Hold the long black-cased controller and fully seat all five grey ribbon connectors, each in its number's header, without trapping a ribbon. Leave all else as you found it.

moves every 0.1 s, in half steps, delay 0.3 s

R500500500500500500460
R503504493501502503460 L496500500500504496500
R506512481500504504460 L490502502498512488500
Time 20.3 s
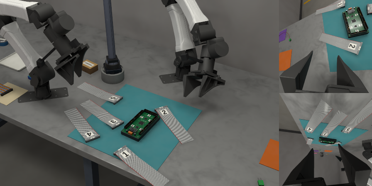C535 R446684535562573471522519596075 L549698528483571431442550565075

R513522458500508511460 L478504506496528472500
R525538430499514519467 L464504509496546457500
R530550413500518526500 L452502511494560446500
R533550405500520526500 L449500509491566438500
R531538415498518521500 L447502508492570436500
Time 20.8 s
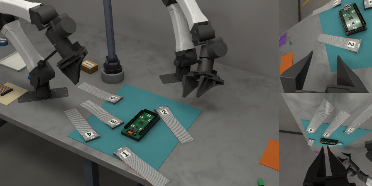C535 R447687531558576470524519595001 L546699529483572433455555570075

R524526436496514516500 L445506512494572437500
R514510460494510508500 L443506511496574438500
R507502477 L443506513495574439500
L445506512497576440500
L446506515496576442500
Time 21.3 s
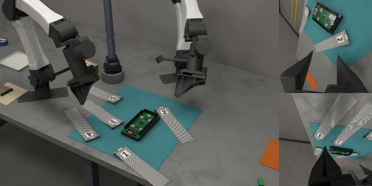C535 R453698514539585464531524592000 L533701532484577438526564572075

L444506514498578443500
L444506514497578445500
L445506512499578445500
L447506513501580446500
L445506512502582447500
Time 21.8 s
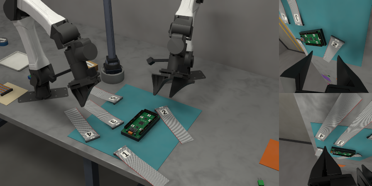C535 R453698513538585464532525591000 L520703535485583446585539535075

L446506515504584450500
L446508515505584452500
L448508515506584455500
L447508513508584456500
L447508513509586456500
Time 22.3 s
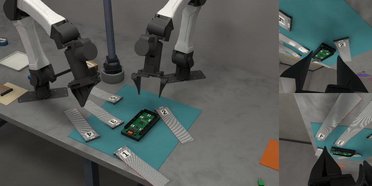C535 R453698513538585464532525591000 L508705538488589456596500473075

L445508512512588460500
L447510513513588462500
L446508516515588465500
L445508518517590468500
L442508519520592472500
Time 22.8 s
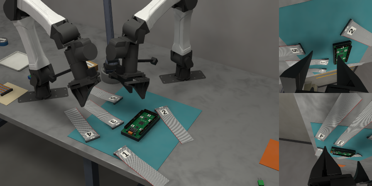C535 R453698513538585464532525591000 L495707541493595470553478418075

L443508518521590474500
L446516521522588479500
L451526525520584482500
L465534527516568487500
L477536523511546494500
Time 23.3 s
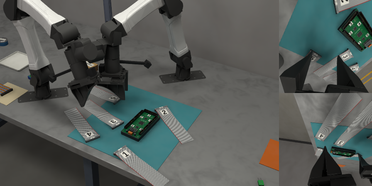C535 R453698513538585464532525591000 L483709545500599486482487403075

L491528516505524498500
L500522511
hold
hold
hold
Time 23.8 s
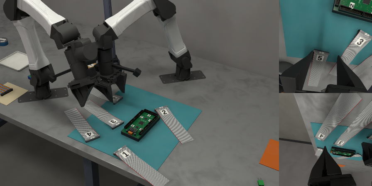C535 R453698513538585464532525591000 L477714549503600494445496417075

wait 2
L498514510504506502491
L496518516504510502500
L497520518503512503500
L495514517503512503500
L496508514
hold
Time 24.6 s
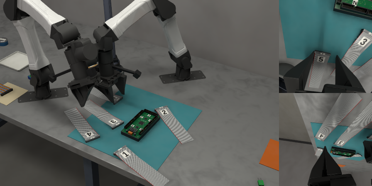C535 R453698513538585464532525591000 L477716549502600495444497417066

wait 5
L492488503500502504500
L488482502500502506500
L490484502
L491490501
L493494501
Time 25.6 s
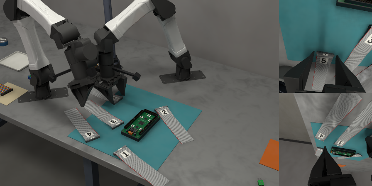C535 R453698513538585464532525591000 L477719552502600497439499420066

hold
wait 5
L498492504
L497490503501502503500
L498496504
L500500504
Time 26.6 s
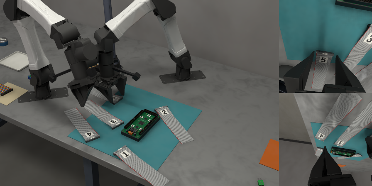C535 R453698513538585464532525591000 L477718552501600496440497420066

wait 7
L498492499
L498490495
L497494497
L498498499498500504500
L498500499
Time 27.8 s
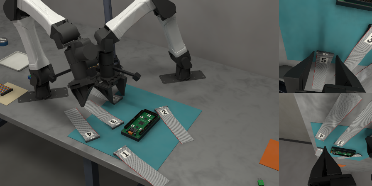C535 R453698513538585464532525591000 L477719552501600496440498420066

hold
hold
hold
hold
hold
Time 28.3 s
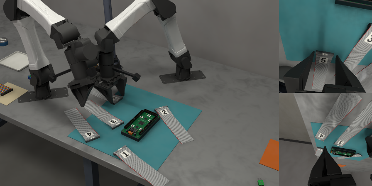C535 R453698513538585464532525591000 L477719551500600496439497421066

hold
L504498502502500501478
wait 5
L503482497499500502500
L504464495498500504500
L506432490497500507500
L503400482493498512500
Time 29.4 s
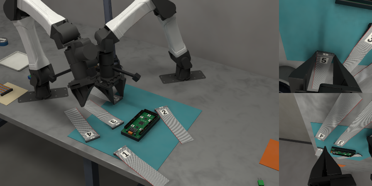C535 R453698513538585463532525591000 L477719551500600496439497421054

L506370470489490517500
L513354464487480521500
L525356456485458526500
L536368450483436532500
L541382443485422535500
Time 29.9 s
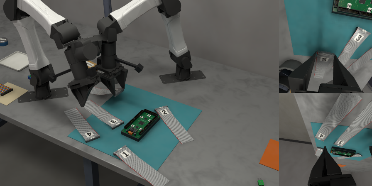C535 R453698513538585463532525591000 L479705549497600494441493419054

L542394441489418537500
L542410440494414536500
L546428441499414534500
L548442442501412533500
L546456441506412533500
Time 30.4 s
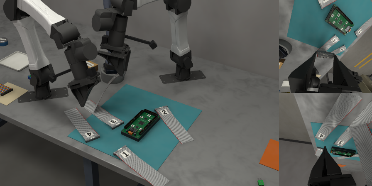C535 R453698513538585463532525591000 L485679538481596478488476404054

L542472441511412531500
L542486441514414530500
L543494442516416530500
L545498443516414530500
L544498440516414530500
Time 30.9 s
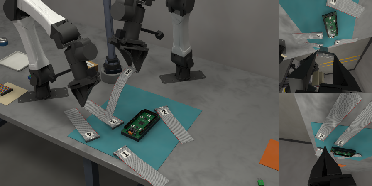C535 R453698513538585463532525591000 L496667524477590464558484421054

R506496492498502499500 L542502441515414532500
R517496496496500498500 L540504441513414531500
R533496499494498500500 L539508443515414532500
R562498506489494500500 L539512438515414532500
R590504513484488502500 L538520440517414531500
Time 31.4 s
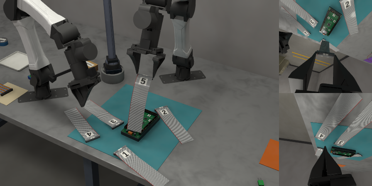C535 R453698513538585464532525591000 L506666511481590460596509475054

R612504518480484502500 L536532444519414527500
R621504522478484502500 L528548453525418523500
R626504524478482502500 L501576477531430515500
R630508526480482502500 L473606502538446507500
R628510525479484504500 L456626523542464498500
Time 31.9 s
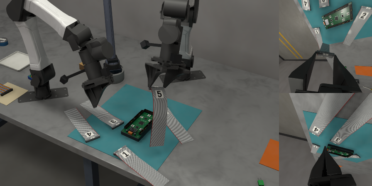C535 R467700516538583460524533591000 L515670499488591461585529543054

R626512524478484506500 L447636530542480492500
R616518522479482504500 L453632524537490489500
R601524518482480506500 L470620516531496489500
R568530509488482504500 L484592513521496491500
R540530502493486501500 L490566513
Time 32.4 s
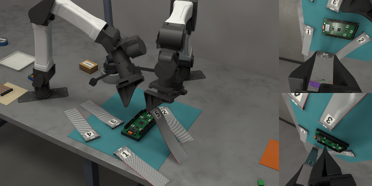C535 R495702522541577452511549587000 L510692499495599484559516579054

R520520498 L495540511
R510514502
hold
hold
hold
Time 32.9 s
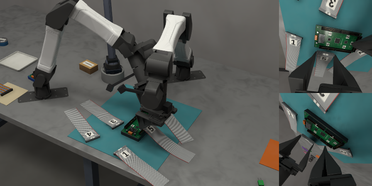C535 R509707523545574450500556583000 L505709501500600498558502582054

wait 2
R500528500500494504500
R499540497500490504500
R498548499500486504500
R499546497500488504500
R500536496
R500528496501496503500
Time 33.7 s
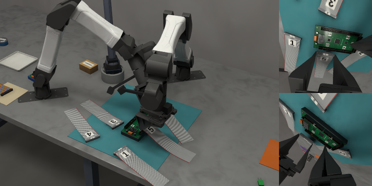C535 R510710523548573452497556583000 L505710502500600498558502582054

R499522497 L498510504499496497500
R499522497 L498514506497496497500
R498522499 L495514507494494498500
R496524500 L495508507493494497500
R488542508507498509500 L501512509496496494500
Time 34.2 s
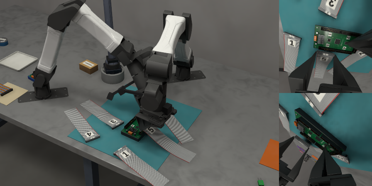C535 R510714523549573454494556582000 L505712502501600498557501582054

R475564518510496517500 L508526512503498493500
R462584530516494524500 L509528515505500493500
R449602535520494530500
R446604536
hold
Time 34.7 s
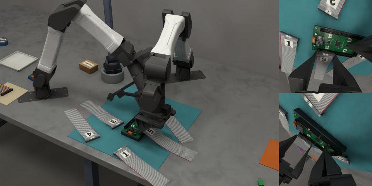C535 R510715524550574454493556583000 L505714502502600496555502583054

hold
L502532527515502495500
L495538539522504498500
L491540548527506498500
L489538552527506498500
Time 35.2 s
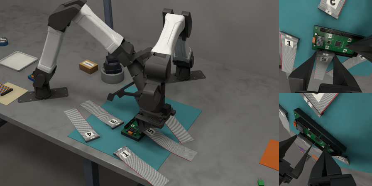C535 R510715524550573454493556582000 L505714503502600495555503583054

L487538562530508500500
L486540570535510499500
L487542573
L491546570534508497500
L499546545524504495500
L508548518515498491500
L507548514513498490500
hold
L506546518
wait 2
L519576527520500484500
L530606536525500476500
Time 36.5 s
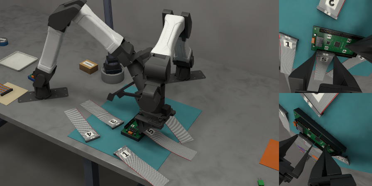C535 R510715524550573454494557582000 L505715503502600497555501583054

L539622547529500471500
L547632554533500468500
L551640560535502467500
L556648564539502464500
L558652565539502462500
L562656571542502461500
L564660574543502459500
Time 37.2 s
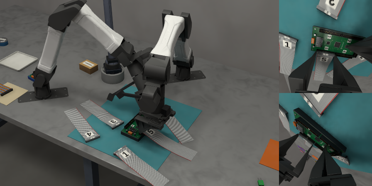C535 R510715524550573454494557582000 L505716504503600498555500583054

L569664578544502457500
L573664580544502457500
L573668584546504456500
L574672587547504455500
L576674588
L578674589
L573666584546504456500
L555630562536502465500
L535586536523500477500
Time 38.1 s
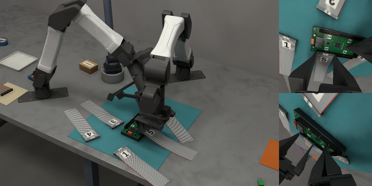C535 R510715524550573454494557582000 L505718504504600500555498583054

L514538512509500489500
L500508500501500498500
L497502497500500500500
L497502497
hold
hold
L500500500500500500500
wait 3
R461578525518494525500 L499502502500500500510
R474554515512496518500 L499502502500500500506
R487528510507498509500
R498506504503498503500
R498490504504498502500
R494474508
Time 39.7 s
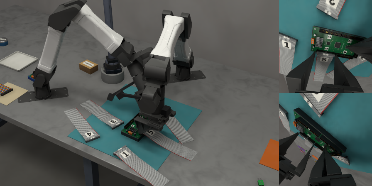C535 R510715523550573453494557582000 L505715503502600497555501583060

R485442511506498500500
R471410512509500495500
R446408515521506481500
R416432515537514472500 L499500502
R384468513551520471500 L502490501
R371498514558522474500 L508478501498502499500
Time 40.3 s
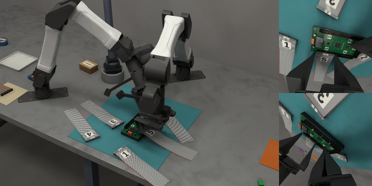C535 R506709524547575454492555583000 L505715503502600497555501583060

R385514506564522477500 L521456507490508502500
R410518493567522478500 L541438511478514506500
R445514475569522479500 L568440530463522511500
R477512462571522480500 L581460551453532513515
R507514447572524482500 L574486578464538509500
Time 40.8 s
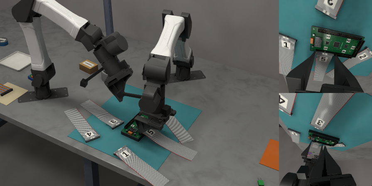C535 R484700526560576475514521597000 L506714503502600497556501583060

R533512431573524485500 L552502599485542500500
R552510422570522488500 L522514613514542493500
R556510422564518492500 L502520620532538490500
R546512437550514495500 L491526615541534489500
R529512460536510497500 L488530603541532491500
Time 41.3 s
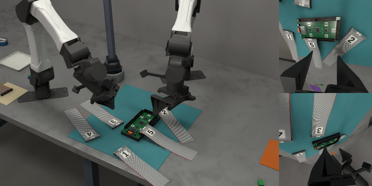C535 R481703515570571505530464588000 L521706516492596472573524563075

R514508482522506500500 L491534570529524493500
L498538536517514496500
L501528518
R501502498 L500518511
L500510506504504500500
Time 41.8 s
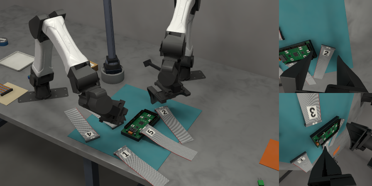C535 R490705503575563520535436569000 L520711538496600498589504546075

hold
hold
hold
hold
L498522506504508500500
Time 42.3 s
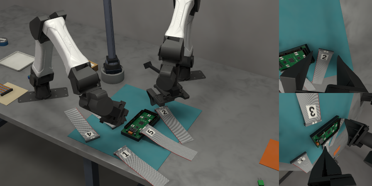C535 R491705503575563521535436568000 L520714540497600502590502544075

L498538506504512500491
L500540504
L505528504
L507520503
L507518503504500502500
hold
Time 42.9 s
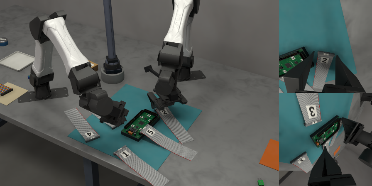C535 R491705503575563521535436568000 L520719540497600503591502540066

hold
hold
L502508505
hold
hold
hold
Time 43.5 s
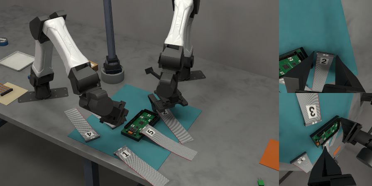C535 R491705503575563521535436568000 L521721539497600503591502541066

L503500499
L502494496500500500500
L501498498
L498504499
hold
L502504501
L503504503502500501500
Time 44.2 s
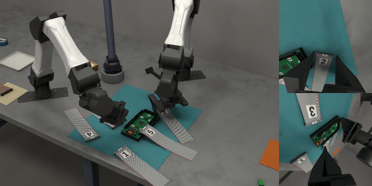C535 R491705503575563521535436568000 L521721540497600504591501541066

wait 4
L500496500
L500492500
L500496500
L500502500500500500500
hold
hold
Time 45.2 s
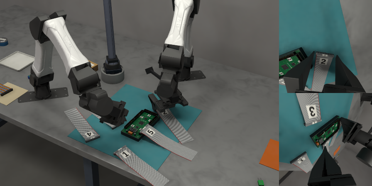C535 R491705503575563521535436568000 L522720540497600504591501541066

hold
hold
hold
hold
hold
L499498497
L498494495
L500498496
L501504498
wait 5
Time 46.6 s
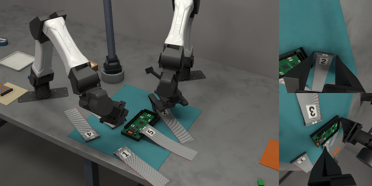C535 R491705503575563521535436568000 L521720540497600503591502541066

hold
hold
L501504503502500501478
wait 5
R509502499506500500500 L501490503500500500500
R515504500506498500500 L500470500497500501500
R523514501 L497432497491500505500
R528524505 L489394489484502508500
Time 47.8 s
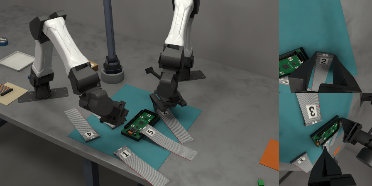C535 R491705502575563521535436568000 L521720540497600503591502541054

R527526507 L480364485478510512500
R520522504 L476350486473520513500
R510516502500502500500 L465348490466542514500
L460354492460562514500
L456372492458576508500
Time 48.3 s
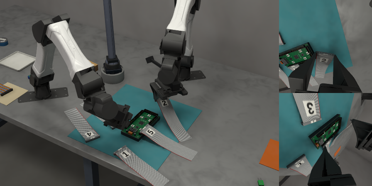C535 R495708503575562523535434567000 L520705539494600497592507539054

L453390493457582504500
L450414495460586497500
L451434497463586491500
L451454497466588484500
L452472495468588478500
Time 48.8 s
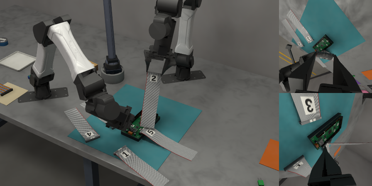C535 R496709503576562522534434567000 L512676535480595475598518490054

L453486493471586475500
L454494492472586473500
L452498491473586471500
L448500489474586470500
L447506487476586469500
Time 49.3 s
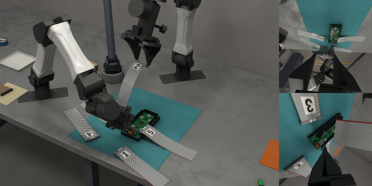C535 R496709503576562522534434567000 L501667535471590468568496427054

L451514488481586468500
L457528489489586463500
L468548489497582460500
L495580481508568460500
L525606471515550463500
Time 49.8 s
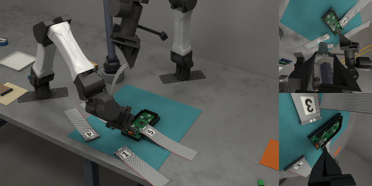C535 R496709503576562522534434567000 L490668533472592472503471404054

L545626469521532465500
L553634466520518472500
L544632473517508479500
L528624484514504486500
L518598492
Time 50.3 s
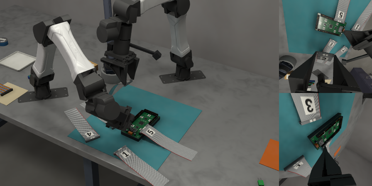C535 R496709503576562522534434567000 L491686528489599488450484415054

L514568497506504496500
L512538498
hold
hold
hold
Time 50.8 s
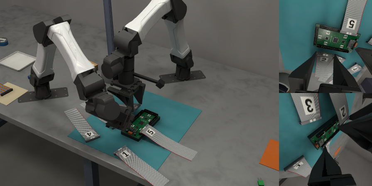C535 R496709503576562522534434567000 L497709524498600497446496416054

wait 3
R501522507503500503500
R502534510
R501536509
R500528506503502503500 L505516504
R500522506 L507520503
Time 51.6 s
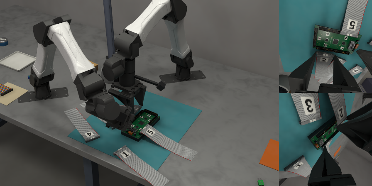C535 R496709503575562522534434567000 L497710524498600497445496416054

R500522506 L510526502503502497500
R500524506 L511526500503502497500
R496526505502502505500 L513528501505502498500
R488540502502504512500 L512534507510502498500
R477556499501506520500 L511540515512500496500
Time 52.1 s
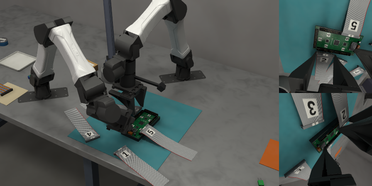C535 R496713504575562522534434567000 L498712524499600497445497417054

R465574496500508526500 L511540515513500495500
R454588496500510532500 L513540516
R453592498500510532500
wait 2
L522538509510498491500
L531536504507498488500
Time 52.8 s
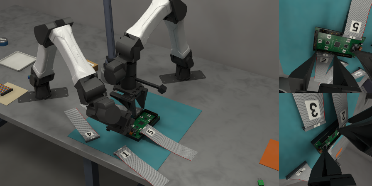C535 R496715503575563521536435566000 L499714524499600498444498417054

L538534498506496485500
L545532495503494482500
L554532490502494479500
L557530487501494477500
L559532488
L555536492503494477500
L532544511512498488500
L510554528519500495500
L507554531520500498500
L509552530
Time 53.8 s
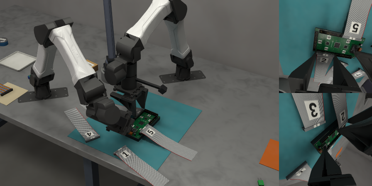C535 R496715503575563521536434566000 L500714524500600498445498417054

L510552528
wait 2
L514570545526502494500
L516588561534502490500
L520598571541502489500
L524608579546500489500
L525614586548500488500
L526618589551498486500
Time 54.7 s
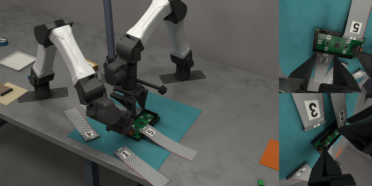C535 R496715503575563521536434566000 L499715524498600499444498417054

L531622593553498487500
L531624597556498486500
L531624604557498487500
L534624607557496487500
L533626613560498486500
L537630615562496487500
L536632617563496485500
L535632620
L538634617564496486500
L538628613562496487500
L527600587548498489500
L518566555531498493500
L509530525514498497500
L503506503502500501500
L504502502500500500500
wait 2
R468568500498506525500 L503504503502500501510
R480546502498504516500 L503502503502500501506
R492522503499500508500 L501492503
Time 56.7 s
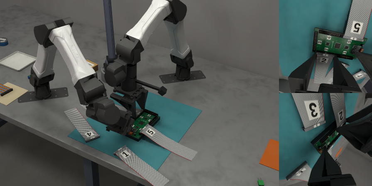C535 R496715503575562521536434566000 L499715524499600498444498417054

R501502503499498502500 L505478504499500502500
R503488503497498501500 L521456502489500506500
R500474500497500503500 L544438503475500513500
R488452493492506510500 L579440509470500514500
R471434481483514519500 L604456515478500511500
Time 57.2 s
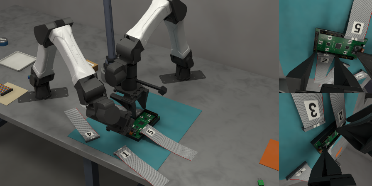C535 R496714504576561522535433566000 L500714524499600499444498417060

R449438470473524528500 L613468519498500499500
R431458463468534536540 L607472525518502488500
R415482459465542542540 L581476523526502485500
R404498460465546544540 L554476516522502489500
R398512464465548542540 L527482503510500496500
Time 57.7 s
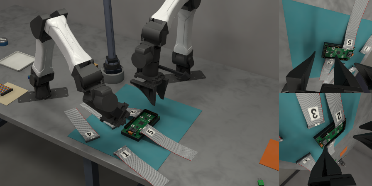C535 R489706501567574509551446567000 L519703526494599486446484418060

R401518468463546537540
R416530478464536529540
R437540491468522519540
R464542503478508511540
R488532508488498504500
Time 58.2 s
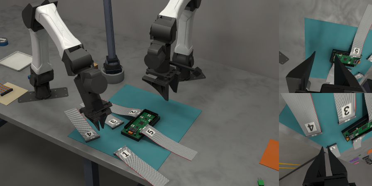C535 R468708493535588467584486553024 L529700530501600497445498417060

R500516504
hold
R501498503
hold
hold
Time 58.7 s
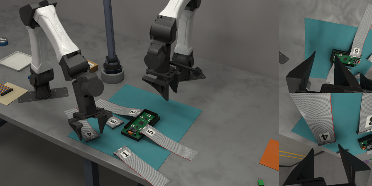C535 R462716493527586456587498550074 L529700530500600497445498417060

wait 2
R504494506497492497500
R507494509495488496492
R508500512497490497500
R507508509499496497500
R507514509501498498500
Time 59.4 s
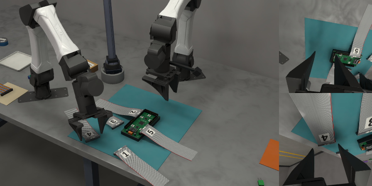C535 R462716494528585456586498551074 L529700530500600497445498417060

R508516508503500499500
R508514508
R504514506
R502512505503500499500
hold
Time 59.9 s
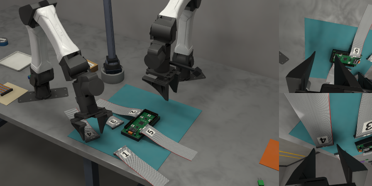C535 R463718495530585457585497553066 L529700530500600497445498417060

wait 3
R501504498503502499500
R499500491503504499500
R499504493
R497508497
hold
R500508500
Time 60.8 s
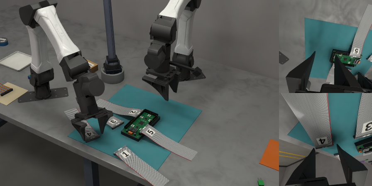C535 R463718495530585457585497553066 L529700530500600497445498417060

hold
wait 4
R498508504502502501478
hold
hold
hold
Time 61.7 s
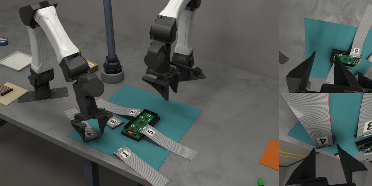C535 R463718494530585456585496552066 L529700530500600497445498417060

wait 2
R498494504
R498476506
R499438508
R502396510
R511358515498498495500
R514344530498494495500
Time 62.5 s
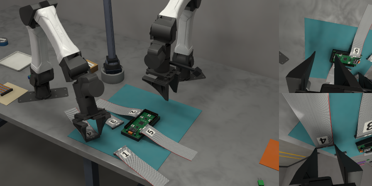C535 R463718495529586457585497552054 L529700530500600497445498417060

R521346550499486497500
R526358567500480500500
R530372584501472503500
R530384599501464503500
R535404620501456503500
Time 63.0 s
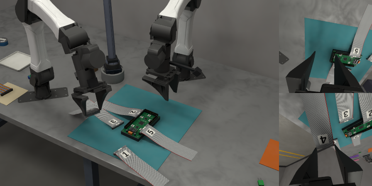C535 R464691501531586460583496556054 L529700530500600497445498417060

R537428635500450500500
R538454643501444498500
R540476644500442496500
R542498645498442495500
R542520639497444492500
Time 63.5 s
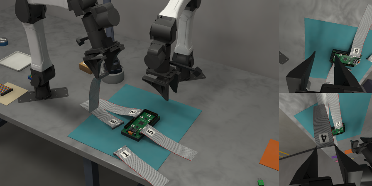C535 R473669525539588472563497578054 L529700530500600497445498417060

R551558616497450492500
R560588585497460492500
R573610550498474495500
R578622521499486497500
R570638508
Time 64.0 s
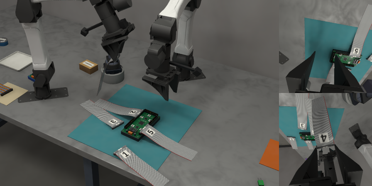C535 R484671556550586491525496597054 L529700530500600497445498417060

R552644506
R535642504
R521626502
R506596500499496502500
R496566498499494502500
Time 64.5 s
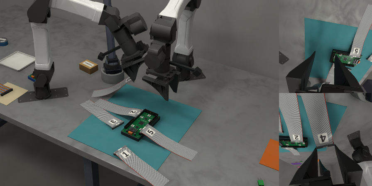C535 R500698562554584495514497599054 L529700530500600497445498417060

R494538500
hold
hold
hold
R494520500500498504500
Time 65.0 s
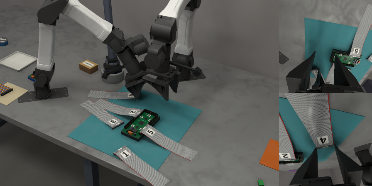C535 R503716562555584496512497599054 L529700530500600497445498417060

R492526499
R490528498500498504500
R489530500500498506500
R489532500
hold
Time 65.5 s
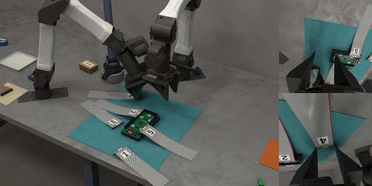C535 R503717562554584496512497599054 L529700530500600497445498417060

hold
R500500500500500500500
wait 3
R500502500500500500510
R500502500500500500506
hold
hold
R496502498499500502500
R492506499500500506500
R486494498
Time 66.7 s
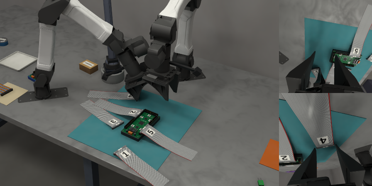C535 R503717562554584496512497599060 L529700530500600497445498417060

R486458496
R486428486503504499500
R480416459510516491500
R466428430519530486460
R456452408524542484460
R448480401530546486460 L496502500499500502515
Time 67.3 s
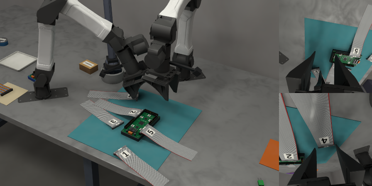C535 R500713561550586496513497599060 L529700530500600497445498417060

R450498395533546488470 L487504505495496507500
R465500390534546486500 L472510516484490513500
R482498387533544483500 L446514536471480523500
R496498384533544483500 L423516555467474527500
R511506384534542486500 L412520567473468528500
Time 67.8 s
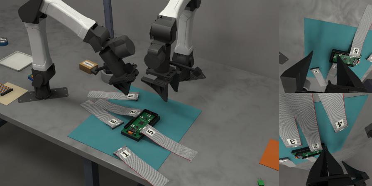C535 R491704540558581495540477589000 L528700530499600496445497416075

R524508384532540485500 L410528575489464515500
R532516396528536485500 L413534579515464495500
R532522418522532488500 L422540578534466481500
R528526449514524493500 L435552573540472476500
R521524474 L452556563533478479500
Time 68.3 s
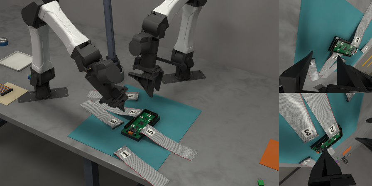C535 R490705514565576494562451561000 L511704541486596476467472410075

R514514486503506497500 L475550546518486488500
R509506489501504498500 L489536528507492494500
L495520513
R507500494 L501514509503498499500
L503512508
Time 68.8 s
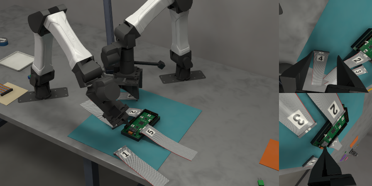C535 R494710504567573492568443546000 L498714556502600497484497401075

hold
L502508505
hold
hold
R509506495 L501514509503498499491
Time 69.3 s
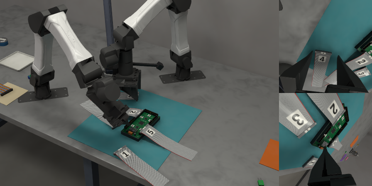C535 R495710504567573492568442545000 L497717557502600498486498401075

R510512496500504500500 L499520513
R510518498 L498524514505498498500
R510520502502504501500 L498524514
R507524505
R503530508505504504500 L502512510
R487546510505506513500
R472560510505506519500
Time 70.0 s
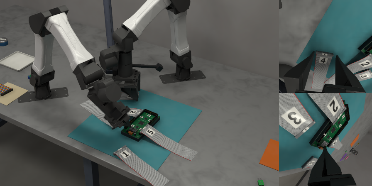C535 R496711503568573490568442544000 L497719559502600499486499401066

R458574513507506525500
R446590516509506532500
R442594519510506534500
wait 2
L497502503
L495498502
L495500502
L497506503
hold
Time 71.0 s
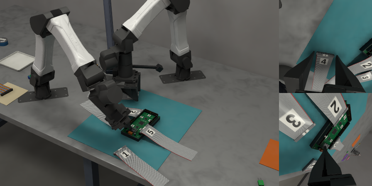C535 R496714504567574490570443543000 L497720559502600499486500401066

hold
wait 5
L500506506503498499478
hold
hold
hold
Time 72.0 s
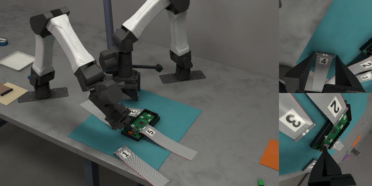C535 R496714504567574490570443543000 L497720559502600499486500401066

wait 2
L501492503500500500500
L503476499499500502500
L500440494497500507500
L497402486492500514500
L500370474486494518500
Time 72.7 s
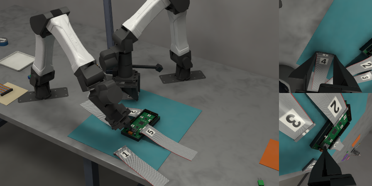C535 R496714504567574490570443543000 L497720559503600499487500401054

L507356468483486521500
L516358461481468525500
L524362452478446528500
L531374446480430533500
L533386442481422535500
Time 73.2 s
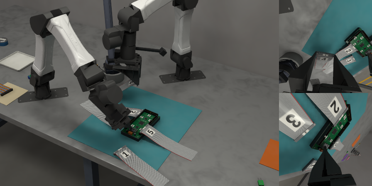C535 R496714504567574490570443543000 L498697555493599492492491401054

L538406440487418536500
L540424439493416534500
L542444440500414532500
L540462441504414532500
L535478437509416532500
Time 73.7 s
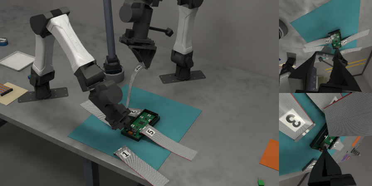C535 R496714504567574490570443543000 L505673542479593471550485415054

L533490436511416531500
L532496433511416531500
L535500432511416531500
L535500432511416531500
L534502434511416531500
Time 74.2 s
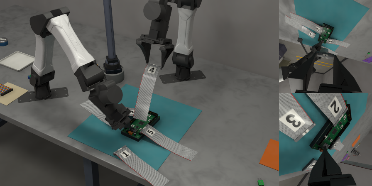C535 R496714504567574490570443543000 L514667528481590461594505466054

L533508436514414530500
L530518437519414527500
L524538441526416521500
L511560457532422517500
L486586488537440509500
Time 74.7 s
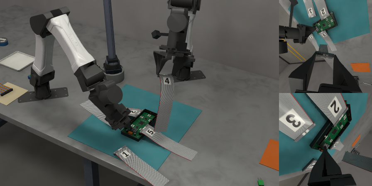C535 R496714504567574490570443543000 L522669515488591461591526533054

L461604516540458502500
L449626533541474495500
L446638536536486491500
L457634525527494492500
L471620518518498494500
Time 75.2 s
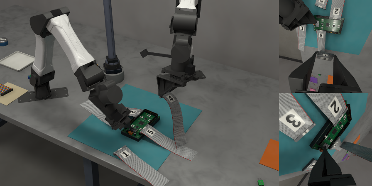C535 R496714504567574490570442543000 L520685510494598481560518578054

L484588513510498496500
L493560512505496498500
L496534509
L499522508
hold
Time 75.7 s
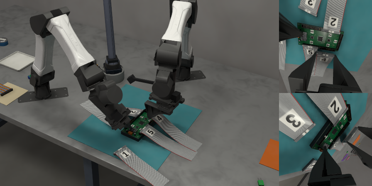C535 R496714504567574490570442543000 L512709515498600497557504582054

hold
hold
hold
L498508504
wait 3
L500512504
L500518506501498498500
L500520506
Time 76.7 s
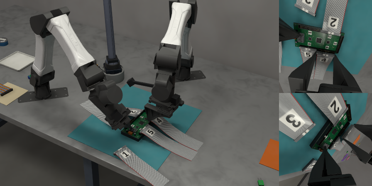C535 R496714504567574490570442543000 L512712515498600497556503582054

L502520505501496498500
L508524508504498495500
L512534514508498492500
L512534514
hold
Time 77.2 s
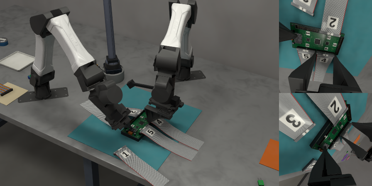C535 R496714504567574490570442543000 L513714516499600498556503583054

hold
hold
L512534514
hold
hold
L527534503505496487500
L542536493502492484500
L548534488499492480500
L554534484498490478500
L563532478495490474500
L570532473494490472500
L572534473495490470500
L569538479497490471500
L546542498504494480500
L526548515512498488500
L521550517514498488500
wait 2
L527568529518500482500
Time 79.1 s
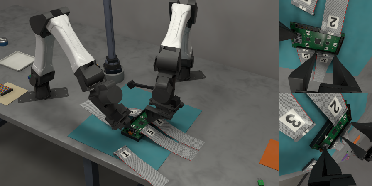C535 R496714504567574490570442543000 L513715516499600498555502584054

L531586539523502477500
L539596547526502474500
L548606552529500471500
L554612559533500468500
L556616564533502466500
L558618565534502464500
L560624568537502463500
L566628571538502460500
L566628575538504460500
L570630577539502458500
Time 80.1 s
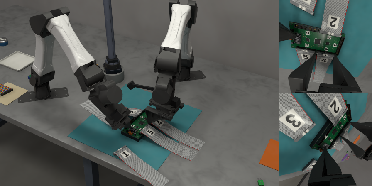C535 R496714504567574490570442543000 L513717517500600499555501583054

L573630580542502457500
L575632581
L576634583543504455500
hold
L573628580541502459500
L556600558531502467500
L535568536520502478500
L516532513509500489500
L502508501501500498500
L499504497500500500500
L501504498
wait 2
R458570513506506526500 L498506499499500497510
R473546508504504517500 L501506498501500498506
R486522503501502509500
R498500499499500502500 L498504495
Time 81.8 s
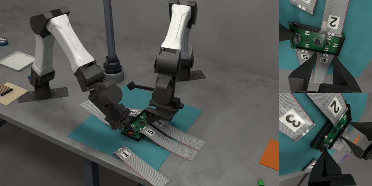C535 R496714504567574490570442543000 L513716516498600498555503583054

R499484497 L495492496
R499470497499500502500 L496478494496500500500
R487452475 L480456490485504500500
R473438450 L461438484468508498500
R456438419493500497500 L433438474450512495500
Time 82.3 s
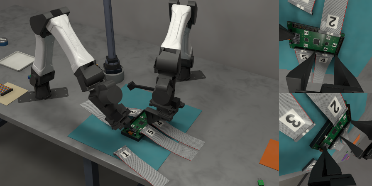C535 R496713504567573491569442543000 L513715516499600499555501583060

R442452400 L410454467437516489515
R434462393496500498500 L399480473450520475500
R431472394 L394500480469520459500
R430474402503498503500 L400518485488518450500
R436472415 L413532490501514451500
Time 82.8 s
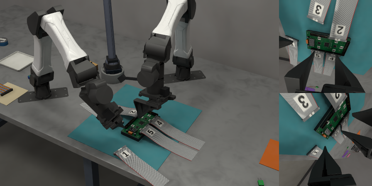C535 R488704492566574489570443543000 L502707512502596473562520576074

R451474434 L443540507506506466500
R467480454502500501500 L470538516
R480490475 L490524513
L498512506500500496500
hold
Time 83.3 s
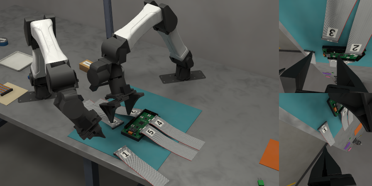C535 R475697472566575489571444544000 L483709509526588461575507566075

L504512502502498496500
hold
hold
hold
L501510509502496496491
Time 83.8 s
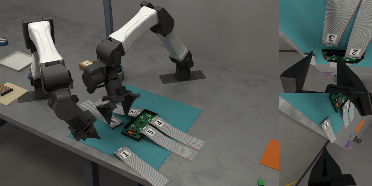C535 R472695467565575488571445544000 L480712510529588461576504565075

L501512513500492494500
L501522513
L501530509
L501534507
L503538508
L503540508
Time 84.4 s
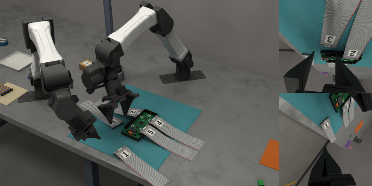C535 R472695467565575488571445544000 L480713512531587462574503567066

L503540508
L504530506
L503522503502500496500
hold
L501514503
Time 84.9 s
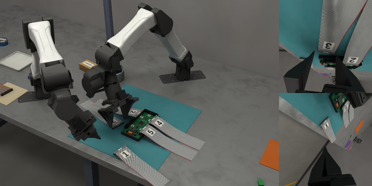C535 R472695467565575488571445544000 L480718513531587462574503568066

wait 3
L499504502
L497498501
L497502501
L497508501
hold
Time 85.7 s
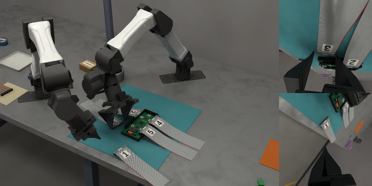C535 R472695467565575488571445544000 L480719513532587463574502568066

hold
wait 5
L500504500
L498498499
L498502499
L498508499
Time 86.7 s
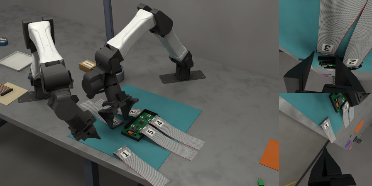C535 R472695467565575488571445544000 L480719513532587463574502568066

hold
hold
hold
hold
hold
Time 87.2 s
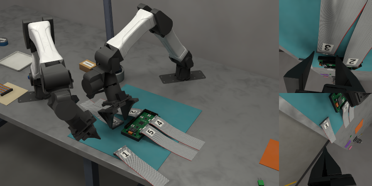C535 R472695467565575488571445544000 L480719513532587463574502567066

hold
hold
L501510503501498498478
hold
hold
L501510503
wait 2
L502496505
L504478506499500497500
L507442505498500499500
R504506502 L506400502495500502500
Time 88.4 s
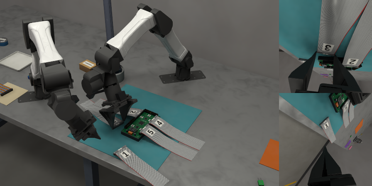C535 R472695467565575488571445544000 L480719513532587463573502568054

R511508511502498501500 L506358502491504507500
R517512522498498504500 L510338506488508512500
R533520551494500508500 L524334514485520515500
R548520578488500512500 L538340524484534517500
R562514597483500515500 L556350536488550514500
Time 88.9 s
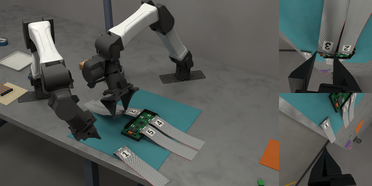C535 R473695468565575488571445544000 L483704515532587463574502567054

R564510596479500515500 L571370549492562508500
R562512597479500515500 L584410559499574497500
R558518595480500516500 L589448563505584489500
R554526589483502515500 L592484566507588483500
R550532579484504513500 L588504565507590483500
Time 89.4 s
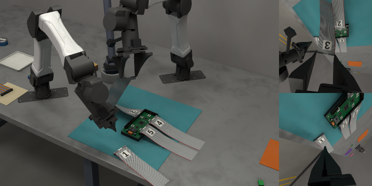C535 R485701487556581482576458549000 L493670522507585448592515537054

R537534552 L585530561504590484500
R523528523 L574556550501584487500
R512516503496502498500 L538588513499562491500
L497612475497538497500
L474626444497518501500
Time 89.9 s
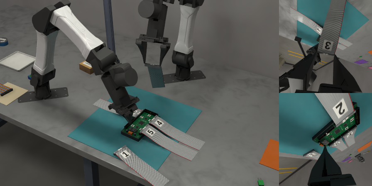C535 R496709504547584473580472552000 L513670536484589457595502469054

L471630438
L479624450500500500500
L486614466
L495590487503502499500
L497566501503504499500
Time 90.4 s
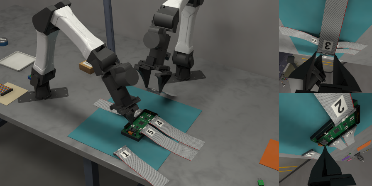C535 R497709504548583471580471553000 L512696528476588460585499448054

L501538507
hold
hold
hold
hold
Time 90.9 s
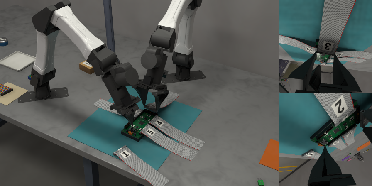C535 R497709504548583471580471553000 L510710526476588459585499447054

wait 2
R499520502503502503500
R501524503 L501512503
R501528503503504503500 L503516503
R501526503 L505522504503504499500
R501528503 L507524505502504501500
R500532506503502503500 L507526505504504502500
R486544512504502510500 L510534513507502499500
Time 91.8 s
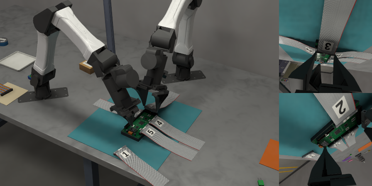C535 R497711504547583472581472552000 L510711526476588459585499447054

R473558519508502518500 L511542520511500494500
R456576527513500525500 L513542521514500493500
R444592535517500531500 L515542521
R442594536517500533500
hold
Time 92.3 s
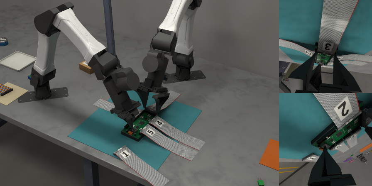C535 R497714504547584472581472551000 L511713527474588460584500446054

hold
L522566546523502486500
L531590567534504481500
L541602580540504477500
L549610592546502473500
L556616601548502472500
L559616609549502471500
L560616611552502469500
L566618618554502468500
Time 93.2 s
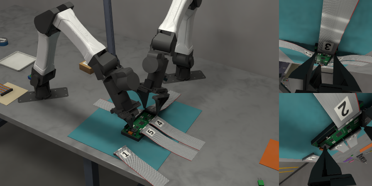C535 R497714504546584472581472551000 L511715527474589462583500445054

L569622626557502467500
L570628633560502464500
L575630637563500463500
L577634642565500462500
L580634646
L581636648568502461500
hold
L576632642565500462500
L558606606551500471500
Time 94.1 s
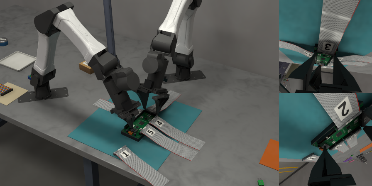C535 R497714504546584472581472551000 L511717528474589462583500444054

L536574569534500481500
L517536533516498492500
L502504505503498499500
L501502503501498498500
hold
L500506504503500499500
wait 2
R457570525512500524500 L500506504503498499510
R473548517508500516500 L500504504503498499506
R488524508503500508500 L501494503
R502502501499500502500 L502478501502498501500
R504490500500500500500 L500456496503492514500
R503478499 L494440489503484529500
R499456487497498503500 L492444482507476546500
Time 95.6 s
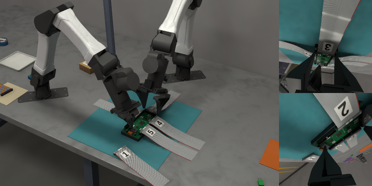C535 R497713504547584472581472551000 L511714527474588460584500445060

R500438470492494508500 L490462476509470558460
R494446446488486514500 L489480474513468564460
R485470422487482521540 L490494476516470565460
R477508410486480529540 L492512484519472560464
R471532412489480532540 L493530486522474552500
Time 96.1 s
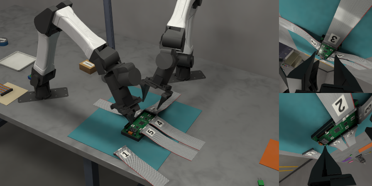C535 R497706502544585471581476554000 L510706524455580461587529460047

R468552431491482527540 L492542492519478534500
R466562451494486519527 L493540497512484518500
R471554471498490510500 L496526500
R481544483
R487532495
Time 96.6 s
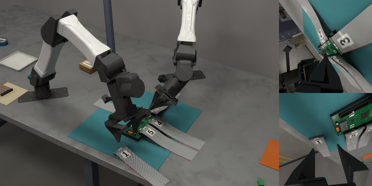C535 R492709484533589469574496567075 L507710520436563457575564482000

hold
R493520501
hold
hold
hold
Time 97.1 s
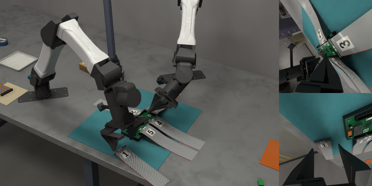C535 R490714481533589468572498569075 L507711519436562456574565483000

hold
R492524499503498503491 L498524506506492502500
R490532498 L497538507507488503500
R487536499503498503500 L500538506506488500500
R487534499 L498526504
R489528500 L497516501
R494522500504498502500 L497516503
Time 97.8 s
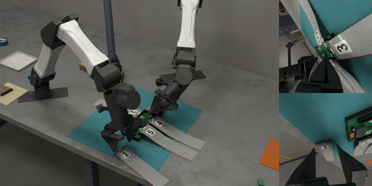C535 R489716481532589469572499570066 L507715520437563454574566488000

L496518505
L499520508
L509532515509498495500
L518548525515494489500
L525566534520494484500
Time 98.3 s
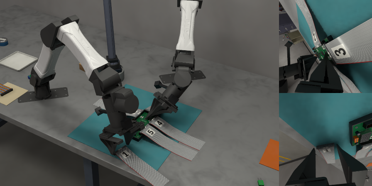C535 R487719481532590470571499570066 L507717520437562453574566489000

L534580542524492479500
L533582546525492480500
hold
L533580546526492478500
hold
R498512499502498501478
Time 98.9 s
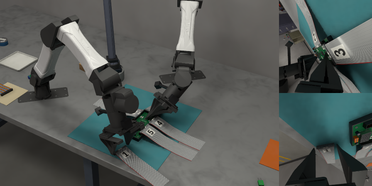C535 R487719481532590470571499570066 L507717519437562452574566489000

hold
hold
hold
hold
hold
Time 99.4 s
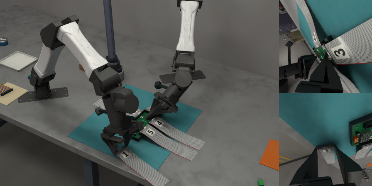C535 R487719481532590470571498570054 L507717520437562453574566488000

R496498500
R494480504
R493446506
R495408507500498500500
R499364508497496497500
R496340514493490495500
R495334528491476496500
R492342546489462500500
R492354566488444502500
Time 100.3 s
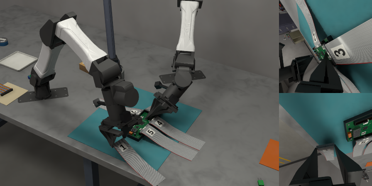C535 R486708483529592472571499571054 L507717520437562453574566488000

R489366580488430502500
R487392588485420500500
R483418593481414499500
R483446595480412496500
R478472595481412494500
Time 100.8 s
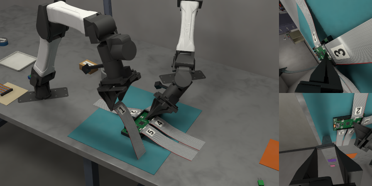C535 R484676493536590477544505590054 L507717520437562453574566488000

R478492595483412495500
R479506593483410495500
R481520592489408500500
R477540586496412505500
R467570553504426510500
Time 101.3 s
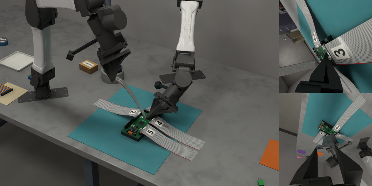C535 R480666514548587494478519596054 L507717520437562453574566488000

R454600518508442516500
R451614482508462516500
R452620459506480516500
R466630456507492514500
R481640468508496512500
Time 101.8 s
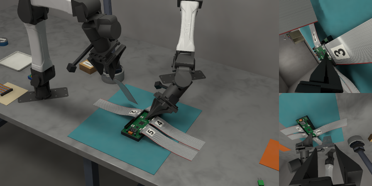C535 R473678528539590521425517564054 L507717520437562453574566488000

R489636480507498509500
R490620487506498507500
R490588494
R488560497503496503500
R491532501
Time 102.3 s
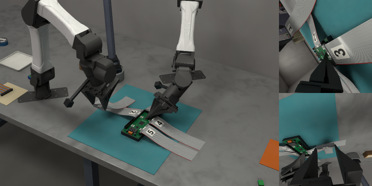C535 R467707520528592528418507557054 L507717520437562453574566488000

R493518501
hold
hold
R495516502
R495520502501500503500
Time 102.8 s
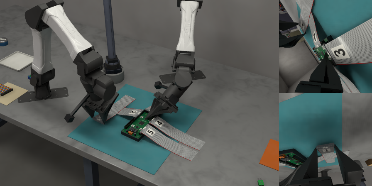C535 R466718519526592529417506556054 L507717520437562453574566488000

R493522501
R494518500501500503500
R495518502
hold
hold
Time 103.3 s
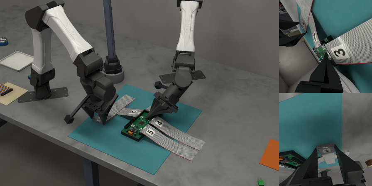C535 R465720519525592530417505556054 L507717520437562453574566488000

R500500500500500500500
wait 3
R501502498500500500510
R500502500500500500506
hold
hold
R498500499
R496496500501500503500
R494480500500502504500
R496448498500508504500
R500426494497522507500
R505428489494550515500
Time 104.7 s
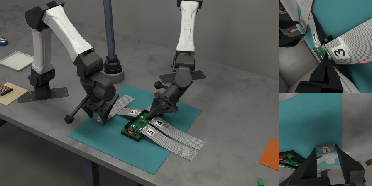C535 R465720520525592530417504556060 L507717520437562453574566488000

R505448489492572520515
R505468493492584520500
R505478493491586518500
R508482490488586512500
R511486489487588510500
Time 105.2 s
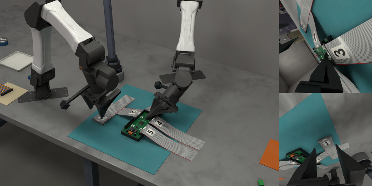C535 R465709519522595523435497576071 L507717520437562453574566488000

R511490489486588507500
R511492489487590505500
R513494490488590502500
R513498490487588499500
R511500489487588499500
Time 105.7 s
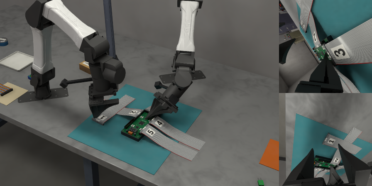C535 R464707518517598502500498600075 L507717520437562453574566488000

R508502490487590499500
R508504490486590498500
R510506491484588496500
R508508490483588495500
R506510492483588495500
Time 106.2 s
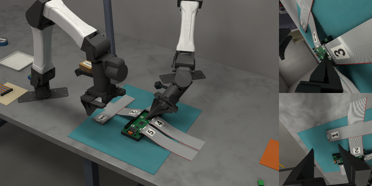C535 R465706517510598483567506574075 L507717520437561453574566488000

R500514494481588494500
R496518498481586494500
R493522501479586493500
R494526504475582492500
R492534508475574492500
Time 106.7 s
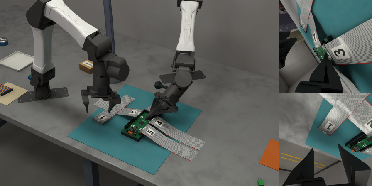C535 R467707514497595467599507511075 L507717520437561453574566488000

R492542514479560493500
R493542517488536497500
R496536514494516500500
R497524507
R497514503498502504500
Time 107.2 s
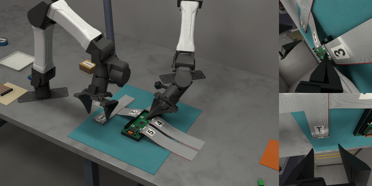C535 R466712516481589458587495451075 L507717520437561453574566488000

R497510501
hold
hold
hold
hold
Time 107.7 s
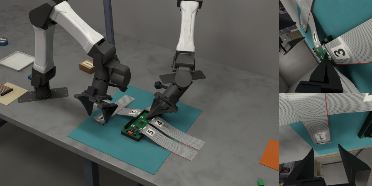C535 R466716518479588458583494445075 L507717520437561453574566488000

R497510503499502502491
R495516507
R494522510498504504500
R494524510498504504500
R495518507
hold
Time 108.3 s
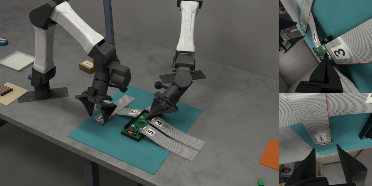C535 R466717518478588458583494444066 L507717520437561453574566488000

hold
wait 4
R498506499497502501478
hold
hold
hold
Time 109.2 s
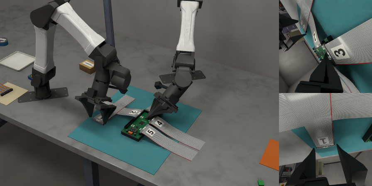C535 R465719520477588458582495443066 L507717520437561453574567488000

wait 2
R496494498
R496476498498500499500
R500442500495500496500
R507402499493500491500
R513368495489496485500
R513352495490492483500
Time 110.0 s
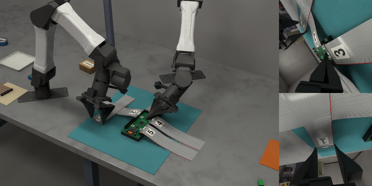C535 R465719519477588459582495443054 L507717520437561453574567488000

R512348496491478481500
R515346500489462480500
R520354504491442481500
R522364505493430486500
R525396508494418498500
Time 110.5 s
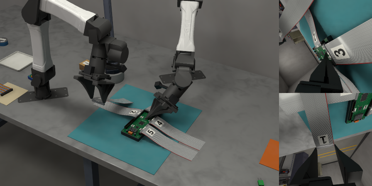C535 R467693519487587453584485448054 L507717520437561453574567488000

R525428508497414507500
R522460509496414514500
R526484506497414518500
R527506507494414519500
R533518503492414518500
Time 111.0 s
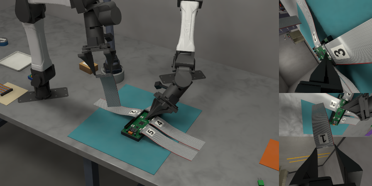C535 R472667520520585452598478501054 L507717520437561453574567488000

R539542499491416516500
R549568492490424513500
R560594480492444508500
R568614472496466505500
R571626469499482502500
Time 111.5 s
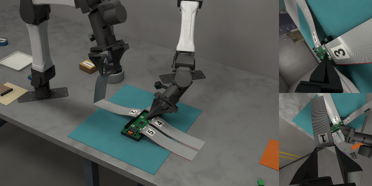C535 R478669522535588467576493564054 L507717520437561452574567488000

R565632473499492502500
R551626482
R531616487
R510590496501496503500
R498564499
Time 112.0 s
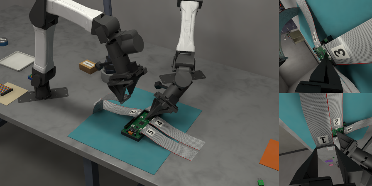C535 R493692515541587473557499582054 L507717520437561453574567488000

R495538502
hold
hold
hold
hold
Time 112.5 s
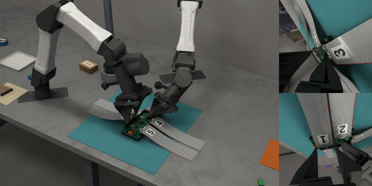C535 R497708513542587473556499583054 L507717520437561453574567488000

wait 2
R496516500502496501500
R494518498500496500500
R493518497501496498500
R491516496
R482528501503498503500
R475538509505498509500
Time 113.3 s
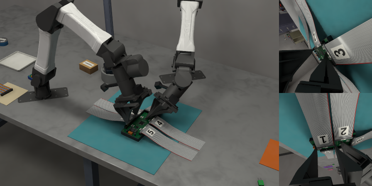C535 R496710513542587473555499583054 L507717520437561453574567488000

R476538512
R474536511
R474536511506498511500
hold
hold
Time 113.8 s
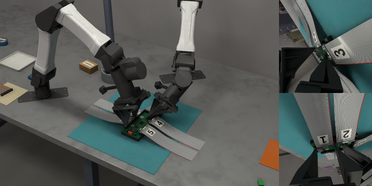C535 R496712513543586474554498584054 L507717520437561453574567488000

R451574523515498526500
R431608536521498539500
R415628543524498547500
R401640550528498553500
R391648554531498556500
R383654558531498561500
R374660563532498563500
R371656566534498564500
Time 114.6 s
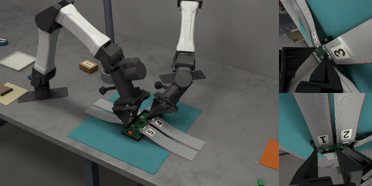C535 R495714513543587475554498584054 L507717520437561453574567488000

R364662567535498567500
R358666571536498569500
R350672574537498572500
R345672577538498574500
R342674578540498577500
R340676579
R340676579
R348668575538500574500
R384634556530500558500
R428590533519500538500
R464540513508500518500
R491502501501502503500
R496498498500500500500
R497500501
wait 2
R497502501500500500510 L526562530521494481500
R497500501500500500506 L517544518516496487500
R498490499 L510524506509498493500
R497476503503500499500 L503504499504500495500
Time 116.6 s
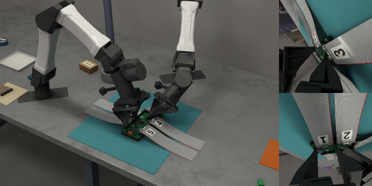C535 R496713513543586474554498584054 L507717520437561453574567488000

R476454496503506499500 L499492497503500497500
R455432488501510498500 L502478496
R426426474500518494500 L509452495501498492500
R406432465499524491515 L518428492499496487500
R399442467499524493500 L533432494498492478500
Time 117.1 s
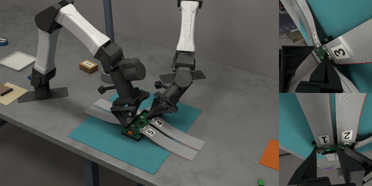C535 R493712513541587474555499583060 L507716520436561454573567489000

R406450476501520498500 L547454502500488470540
R428462485504514500500 L556472510502486464540
R448476494504510500500 L560472512505486463540
R470486499 L563462511503486462540
L565452510501486461531
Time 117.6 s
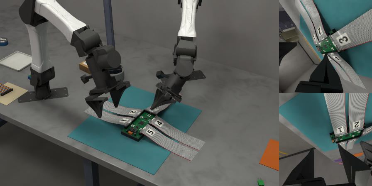C535 R475696505540585466568497573075 L512707520447571453581558495004

L562448508500486463500
R494496504 L556450506500486468500
L544458503499490476500
L529468503498494484500
L516476502
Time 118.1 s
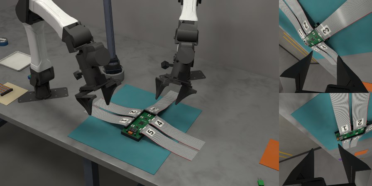C535 R469694503538586465572496570075 L526701524475585453595532507075

hold
L503486497
hold
hold
hold
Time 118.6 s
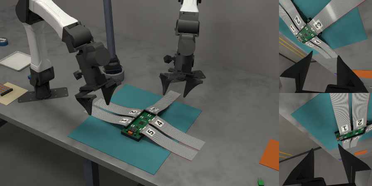C535 R469694503538586465572496570075 L532696525487588453597521513075

hold
hold
hold
hold
hold
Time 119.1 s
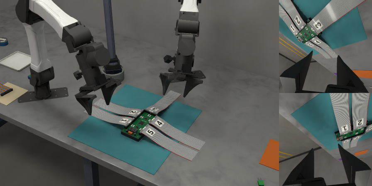C535 R469694503538586465572496570075 L532696525487588453597521513075

hold
hold
hold
hold
hold
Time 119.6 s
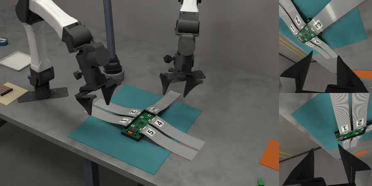C535 R469694503538586465572496570075 L532696525487588453597521513075

done
